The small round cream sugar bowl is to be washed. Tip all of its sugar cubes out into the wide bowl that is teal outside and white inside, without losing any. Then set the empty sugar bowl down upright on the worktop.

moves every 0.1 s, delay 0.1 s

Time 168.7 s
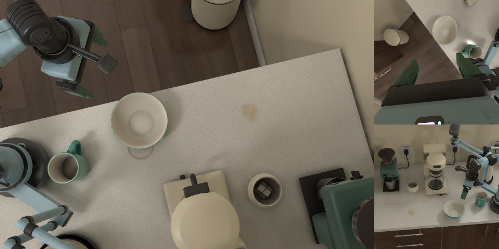C584 R455677298513599497476500403094

hold
R506502498499502499500
R516506494499504497500
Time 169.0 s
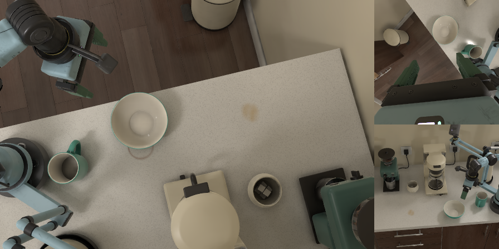C584 R455677298513599497476500403094

R529511490498507496500
R538516486496510494500
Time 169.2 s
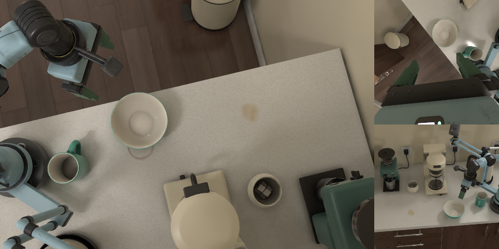C584 R459679297516599496472500404094

R546519483495512493500
R550520481495512492500
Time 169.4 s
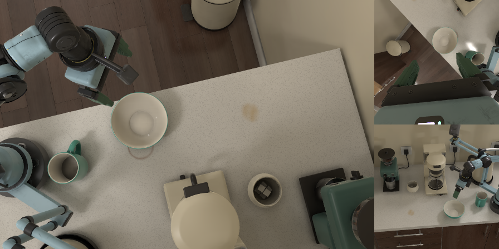C584 R468682294519598491465498406094

R552521480495511492500
R551522480495511492500
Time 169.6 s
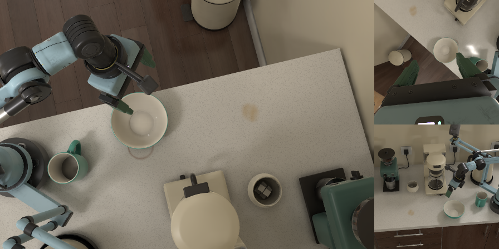C584 R478687290523596486457498410094

R551523479495511493500
R551523478495510493500
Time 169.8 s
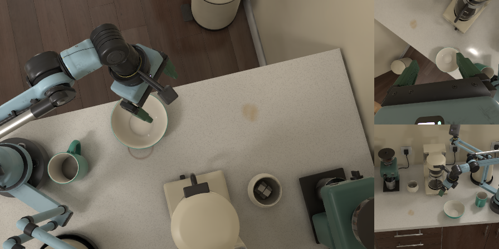C584 R489691286527594481450497413094

R550523478494510492500
R550524477494509492500
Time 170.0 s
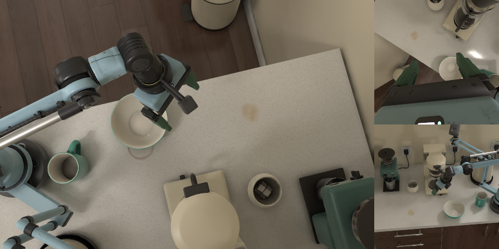C584 R499696281530592476444496417094

R549525477494509492500
R548526476494508492500
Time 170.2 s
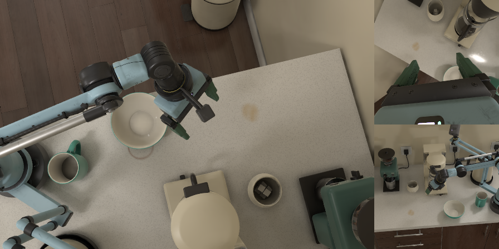C584 R509701276533590470438496421094

R546526475494508492500
R545527473494508492500
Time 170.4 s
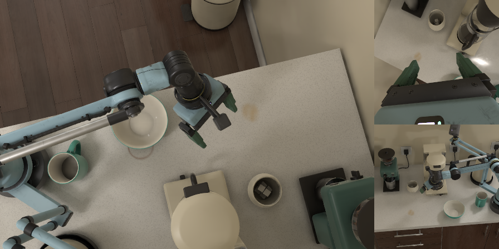C584 R519706272535586464434496425094

R543528472494508492500
R541530470493507492500
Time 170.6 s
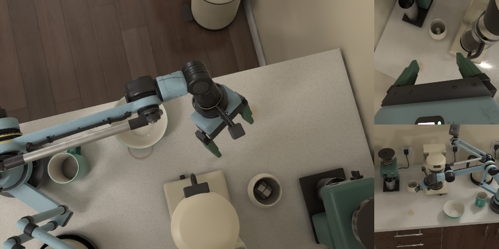C584 R528712266538583458429497430094

R538531469493507492500
R535533467492507491500
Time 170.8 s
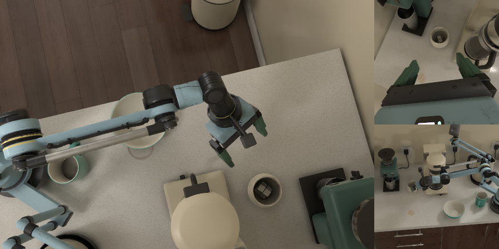C584 R536718260540578452426497433094

R529533466493507492500
R523532466493506493500
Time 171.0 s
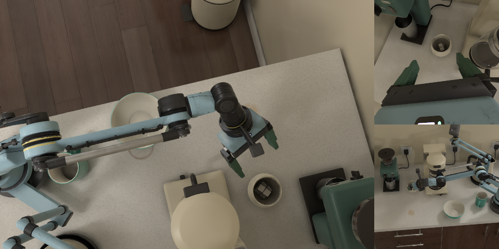C584 R543725253542573446422499437094

R516528470495505495500
R509522477498504497500
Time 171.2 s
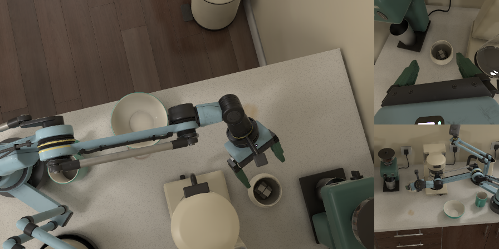C584 R547731246542569441419499441094

R504515484500503499500
R501510490500502500500
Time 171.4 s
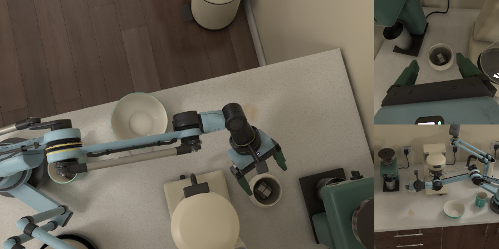C584 R549736242542568439418500443094

R500505495
hold
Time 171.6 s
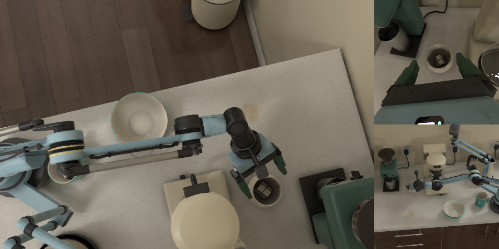C584 R549737240541568439417500444094

hold
R501501499
R501509495
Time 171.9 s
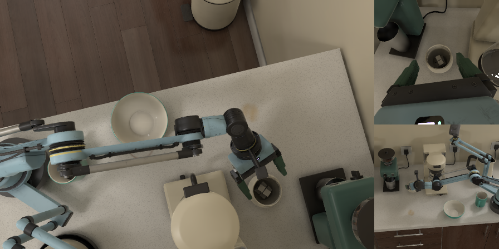C584 R549737240541568439417500444094

R501518489
R503524487
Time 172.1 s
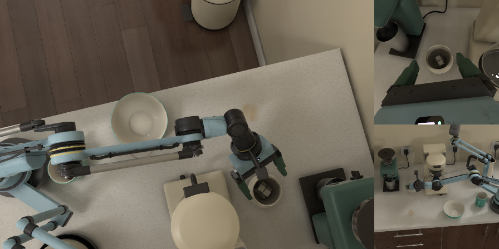C584 R549739239541568439417500444094

R505525487
R506524488
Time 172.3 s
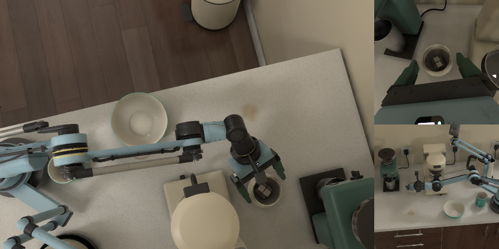C584 R550744236541568439417500444094

R506521490
R505517492
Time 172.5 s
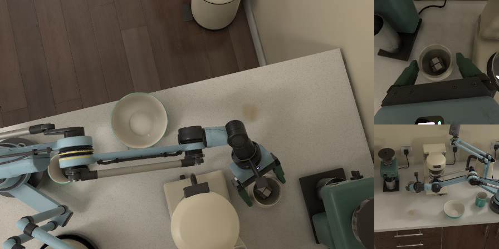C584 R551748234541568439417500444094

R504512494500500500460
R502507497500500500460
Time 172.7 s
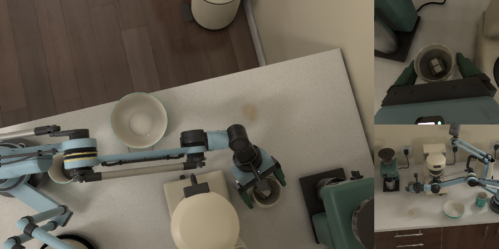C584 R552752232541568439417500444094

R501504499500500500460
R500501499500500500460
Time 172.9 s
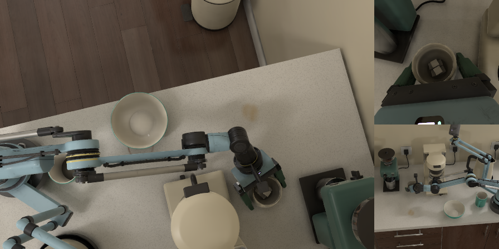C584 R553754231541568439417500444089

R501501499500500500490
R501501499500500500490
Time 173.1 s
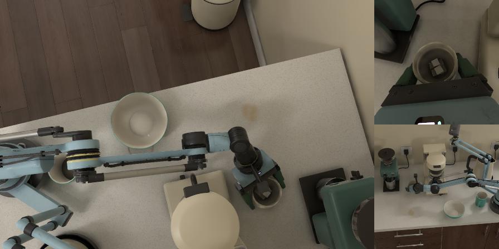C584 R553754231541568439417500444088

R500501500500500500490
R500501500
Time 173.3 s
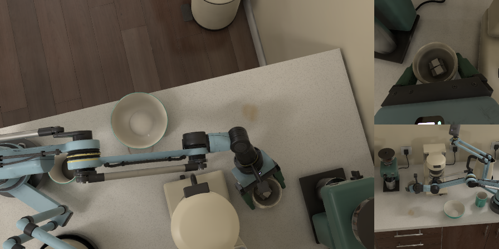C584 R553754231541568439417499444088

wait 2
R499493501
R496484504501500499500
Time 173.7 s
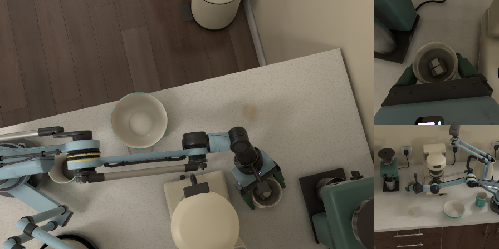C584 R553754231541568439417499444088

R489474512502502498500
R481470521503504497500
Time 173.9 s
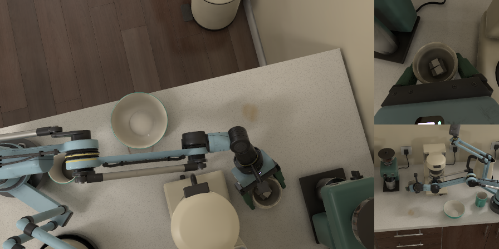C584 R552751232541568439417500444088

R473472530506508494500
R468477534509511491500
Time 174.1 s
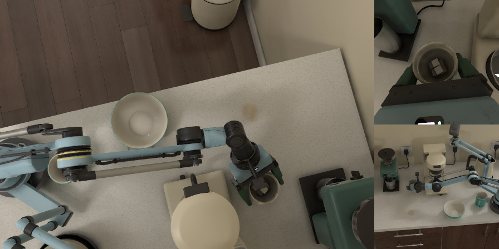C584 R549745236541568439416503446088

R464482535510513489500
R464486534510513489500
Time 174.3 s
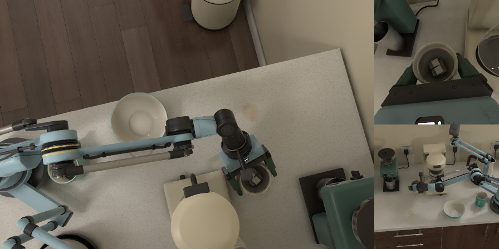C584 R542741243541569441413512453088

R464489533509513488500
R464490532509514488500
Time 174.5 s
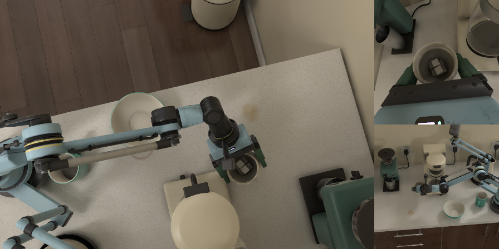C584 R535738249541570442410522462088

R463491530509514488500
R462491530508513487500
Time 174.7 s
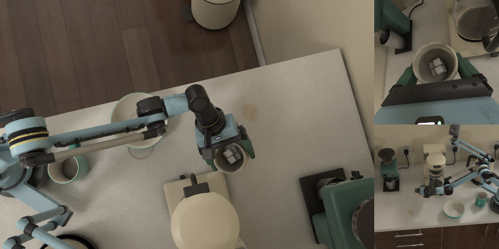C584 R528736256542570442409532472088

R460491530507513486500
R459491529506513486500
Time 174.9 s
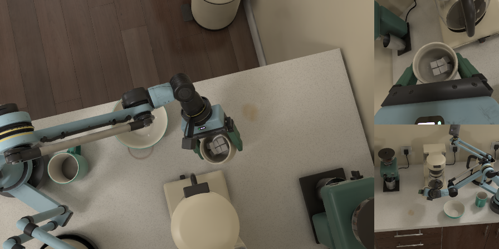C584 R520734262543570443411541482088

R459490527505513487500
R462491524504511489500
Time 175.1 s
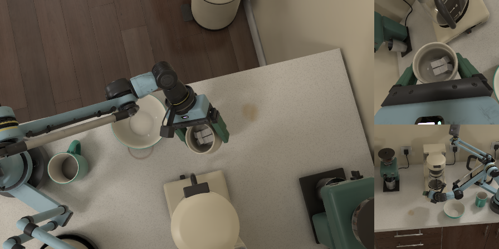C584 R511732268545568442414551492088

R469492518503508492500
R478494512502506494500
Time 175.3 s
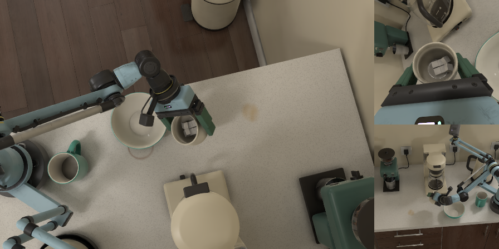C584 R503730273546566440418558501088

R488497506
hold
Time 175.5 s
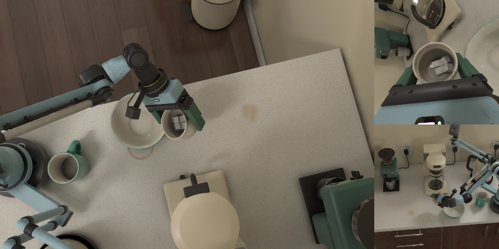C584 R498729275546565439421561505088

hold
hold
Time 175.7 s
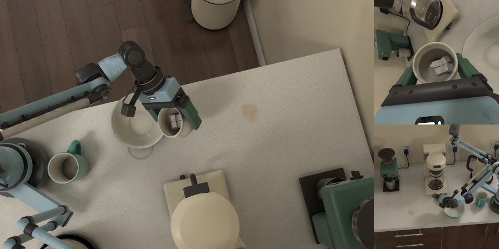C584 R497729276546564439422562506088

R497497501502502497500
R493495503503504493500
R489494504504506489500
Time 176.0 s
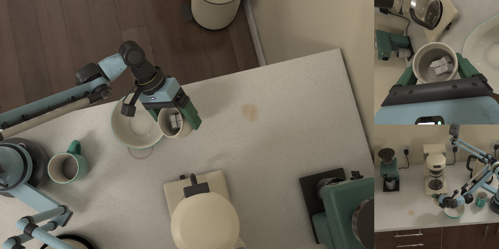C584 R497728276546564439422563507088

R487494504505507487500
R486494504506508485500
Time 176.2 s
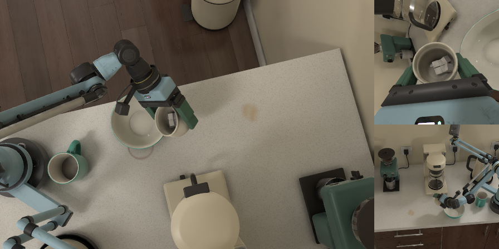C584 R495727276548563439428568512088

R486496503506509484500
R487497502506510484500
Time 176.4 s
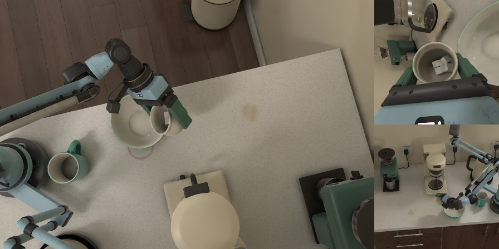C584 R492726277552560439436574519088

R488499501506510483500
R489500500505509483500
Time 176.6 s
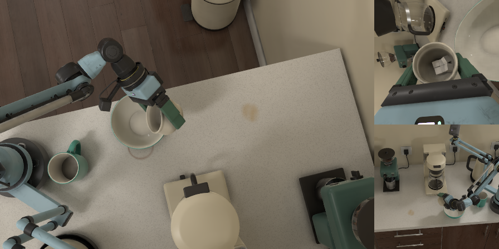C584 R489726278554557438447580527088

R490501500505509483500
R491501500505509483500
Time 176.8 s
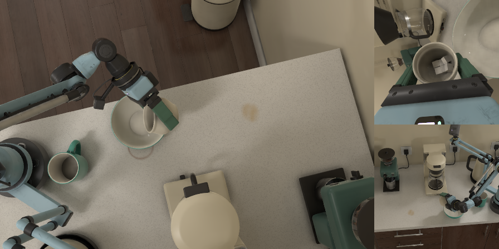C584 R487726278557552436459585533088

R492502499505508483500
R493503498505508482500
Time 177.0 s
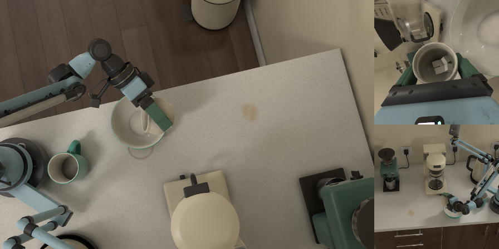C584 R485726278559548435471588538088

R493503498505508482500
R493503498505507483500
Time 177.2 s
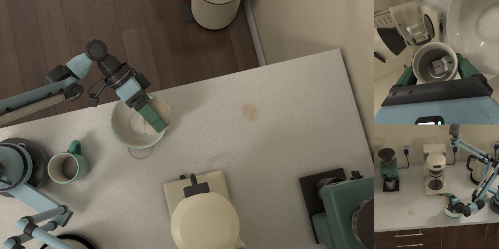C584 R484727277561543433485589543088

R494502498504506483500
R494502498503506483500
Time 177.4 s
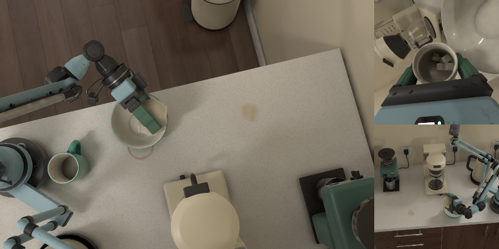C584 R482727277562537431498588547088

R495502498503506484500
R495501498503506485500
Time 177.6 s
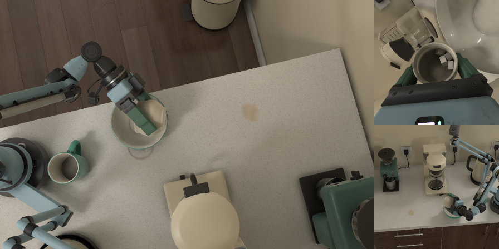C584 R481728276564531429511587548088

R495500498502506486500
R495500499502505486500
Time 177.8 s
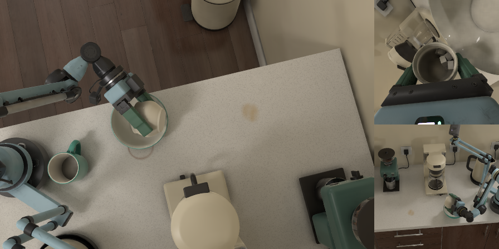C584 R480728276564526427522584550088

R496499499502504486500
R496498499501504486500
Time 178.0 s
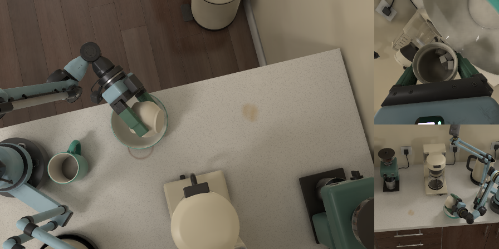C584 R479728276563521425533580550088

R495498499501505486500
R495497500500505486500
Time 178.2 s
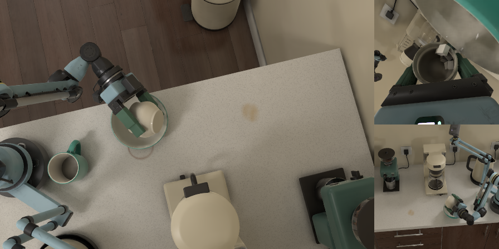C584 R478728275563515424542576550088

R495495500500504486500
R494494500499504486500
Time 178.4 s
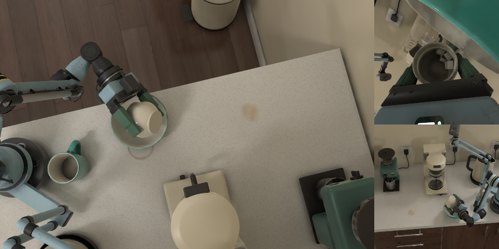C584 R477727275561509422551571548088

R494493501499504486500
R494492502499504486500
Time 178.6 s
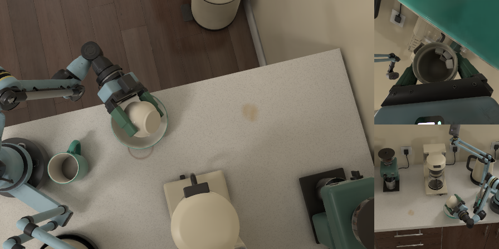C584 R476726275560503420559566547088

R494491501499503487500
R494491501498503488500
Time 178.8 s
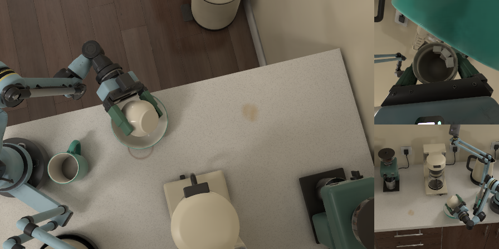C584 R475725276558497418567560545088

R495492501498503491500
R497495501499501495500
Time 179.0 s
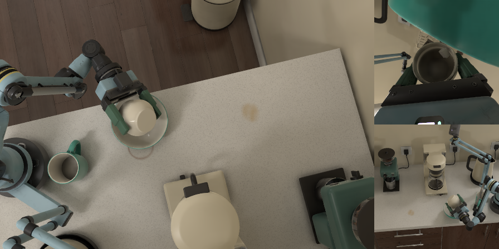C584 R473723276555491417572554543088

R499498501500500498500
hold
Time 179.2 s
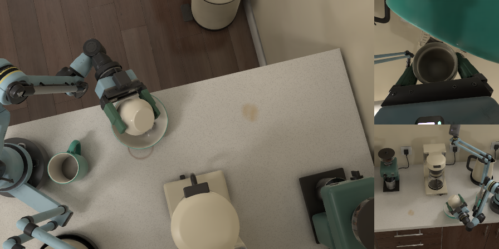C584 R473722276554488417575551541088

hold
hold
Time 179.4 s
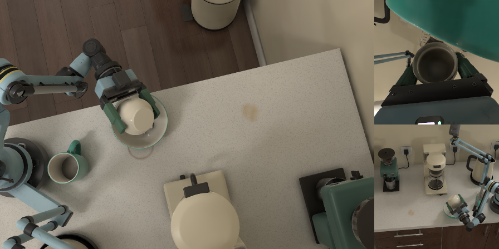C584 R473722276554488417575551542088

R502499502498499503500
R505498504496498507500
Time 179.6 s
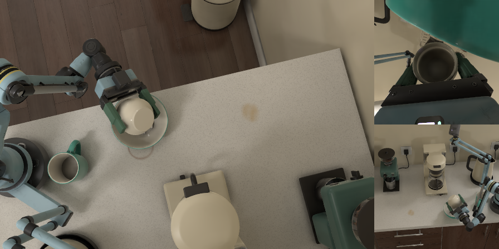C584 R473722276554488417575551542088

R507498506494497511500
R509498507493496514500
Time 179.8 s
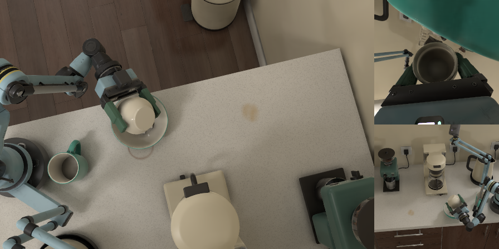C584 R473721277556488418573555541088

R510498509493495516500
R512498509492494517500
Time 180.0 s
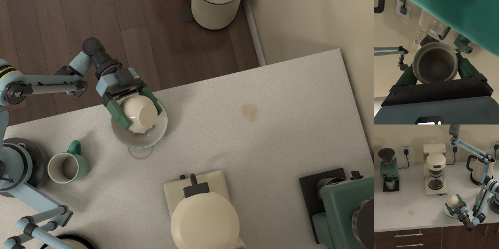C584 R475721278559490420566564540088

R513498508491494517500
R514498508491494517500
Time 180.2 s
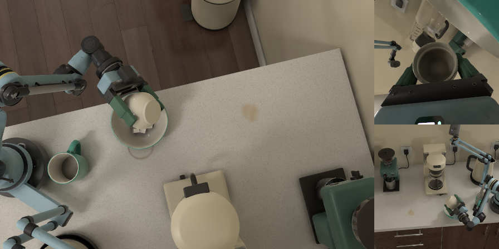C584 R477721280563493423556573539088

R514499507491494517500
R514500507491493517500
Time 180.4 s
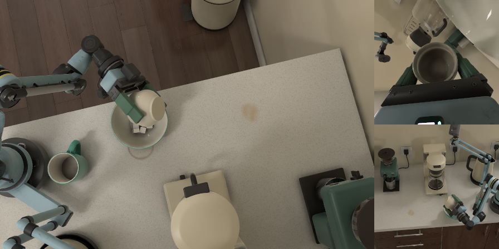C584 R480721282567496426545582536088

R515501506491493517500
R515501505491493517500
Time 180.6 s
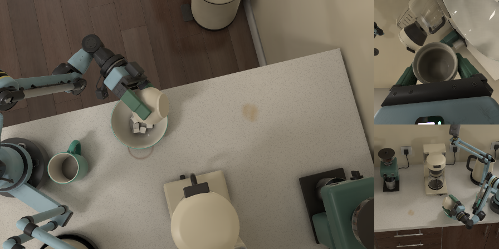C584 R483721283570500429533589532088

R516501504491493517500
R516502503491493516500
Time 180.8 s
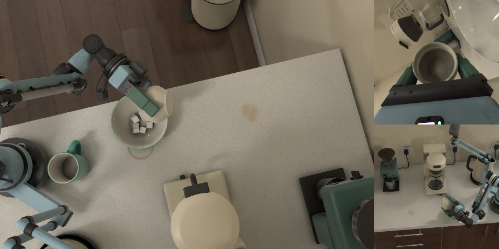C584 R486721284573504432520594527088

R517503503491493516500
R517504502490493516500
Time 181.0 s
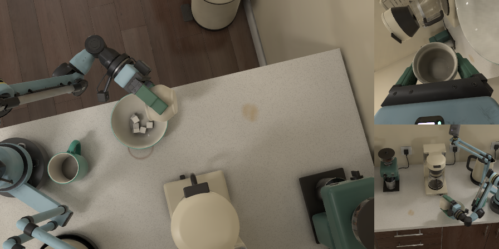C584 R490721285576508436508597522088

R517505501490493516500
R517505500490493515500
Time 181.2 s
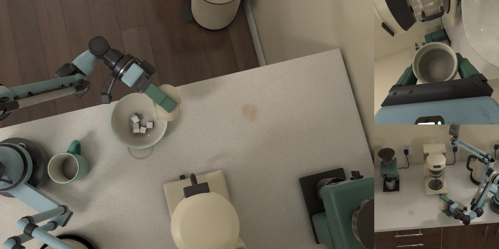C584 R493722286578513439495599515088

R518505500490493515500
R518506499489493515500
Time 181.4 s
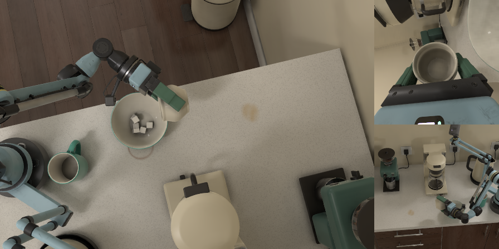C584 R497723286579517441484598507088

R518507499489493516500
R517508498490493516500
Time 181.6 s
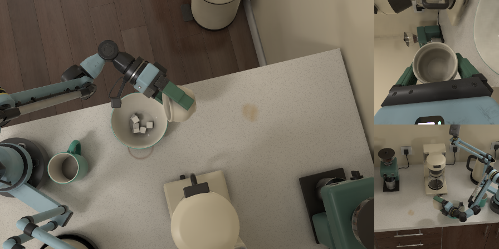C584 R500725286580521444473596499088

R517508497490493515500
R517508497490492515500
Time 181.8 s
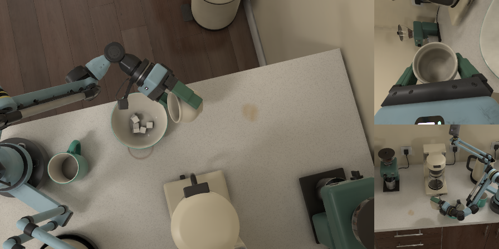C584 R504726285580527446462592490088

R516509497489492515500
R515509496489493515500
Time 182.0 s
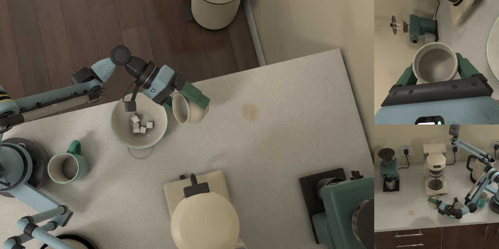C584 R508728285579531448454587481088

R515510496490493516500
R515510496490493516500
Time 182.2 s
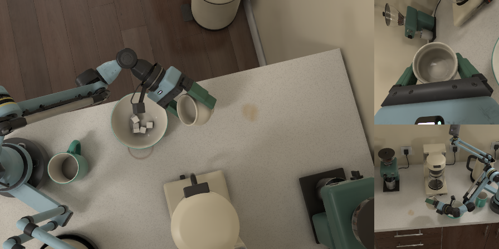C584 R511730284578535449446579472088

R514510496490492516500
R513510496490492516500
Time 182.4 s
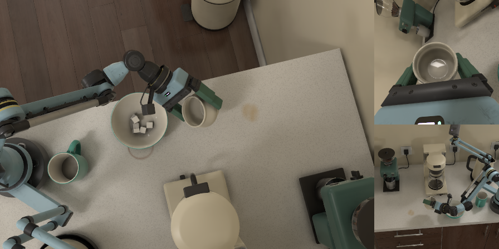C584 R514732283576541450439570464088

R512511496491492516500
R511511495491492515500
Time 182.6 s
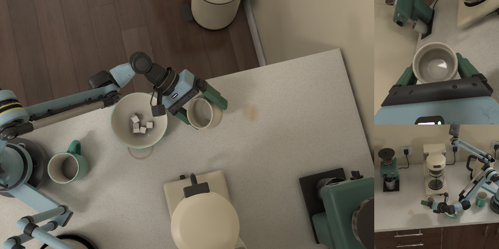C584 R517734282574546452434560455088

R511511496491492516500
R510511496491492516500
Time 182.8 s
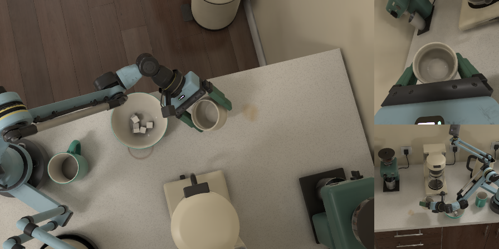C584 R519737281572551452430549448088

R509512496491492516500
R508513496491492516500
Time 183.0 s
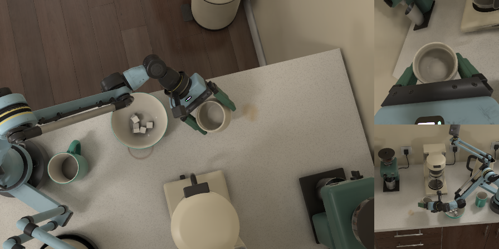C584 R521739280568556453428538441088

R507513496491492516500
R507513497491492515500
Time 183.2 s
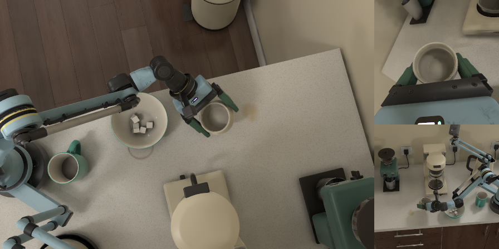C584 R523742279564561453428525435088

R506514496492492514500
R505514497493493512500
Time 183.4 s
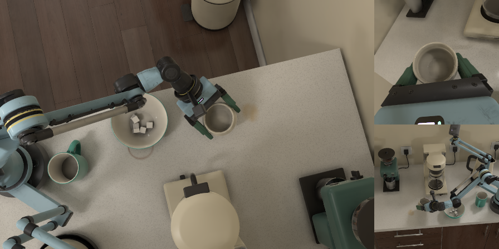C584 R524745279560564452430513430088

R503516498496496507500
R503518499498499503500
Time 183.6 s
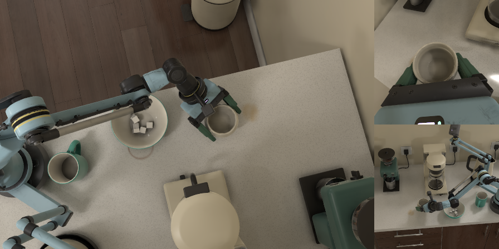C584 R525748278556567452433503426088

R502515499
R501510500
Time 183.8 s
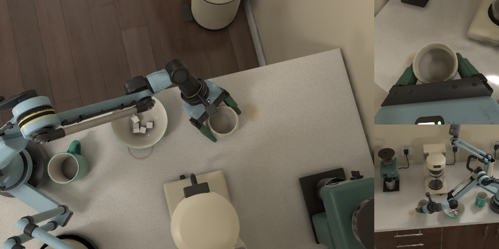C584 R526751278555568451434500425088

hold
R500501500
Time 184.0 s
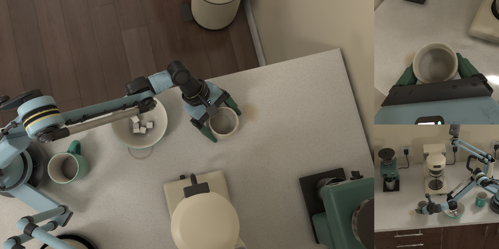C584 R526754278555568451434500425088

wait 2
R500501500500500500510
hold
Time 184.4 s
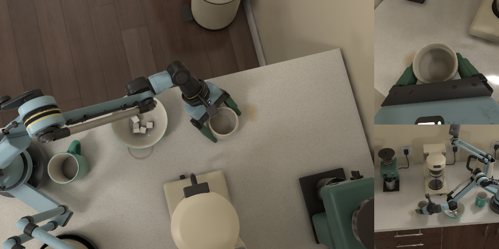C584 R526754278555568451434500425088

hold
hold
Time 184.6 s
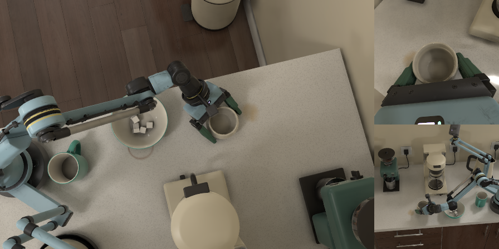C584 R526754278555568451434500425094

R498495501
R495488504
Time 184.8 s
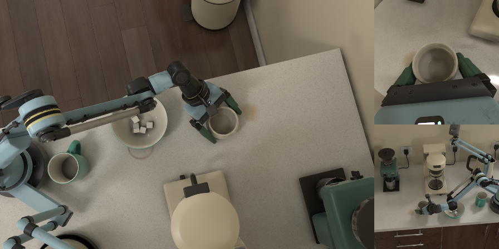C584 R526754278555568451434500425094

R492480507
R490475509
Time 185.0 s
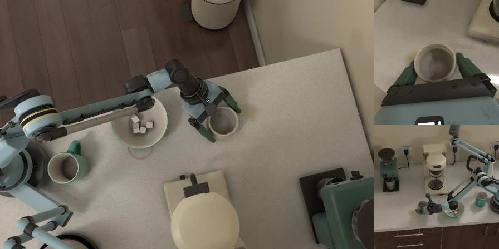C584 R525751279555568451434500425094

R489470510
R489467510
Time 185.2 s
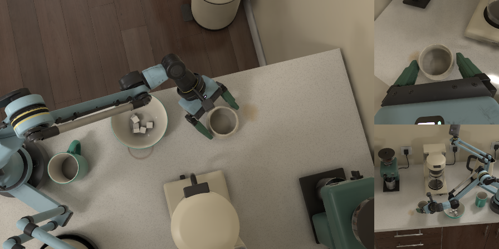C584 R523746281555568451434500425094

R490465509
R491465509
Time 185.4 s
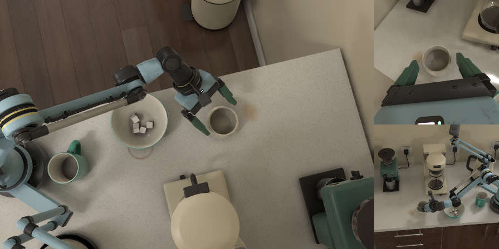C584 R521739283555568451434500425094

R492469507
R494477505
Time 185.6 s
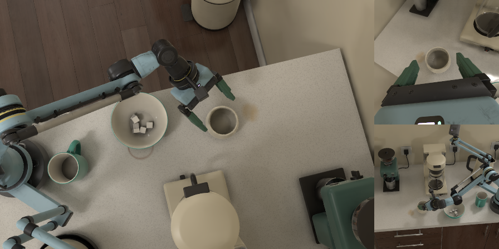C584 R519732284555568451434500425094

R497486502
R499493501
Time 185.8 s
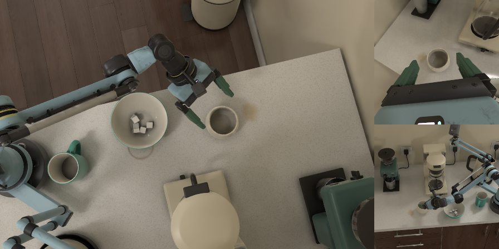C584 R518727285555568451434500425094

hold
hold
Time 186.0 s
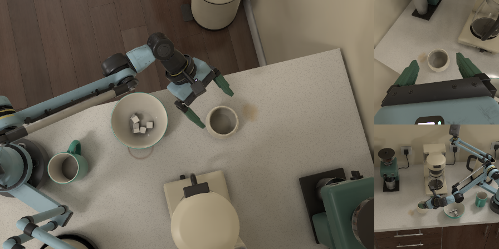C584 R518726285555568451434500425094

hold
hold
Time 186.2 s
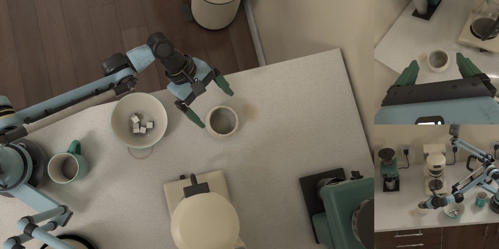C584 R518726285555568451434500425094

hold
hold
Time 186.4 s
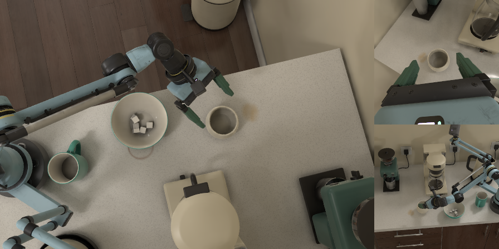C584 R518726285555568451434500425094

hold
hold
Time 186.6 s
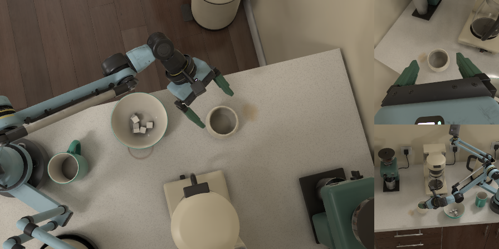C584 R518726285555568451434500425094

hold
hold
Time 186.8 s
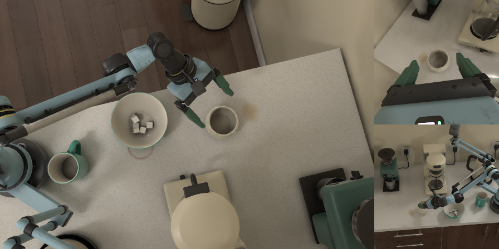C584 R518726285555568451434500425094

done
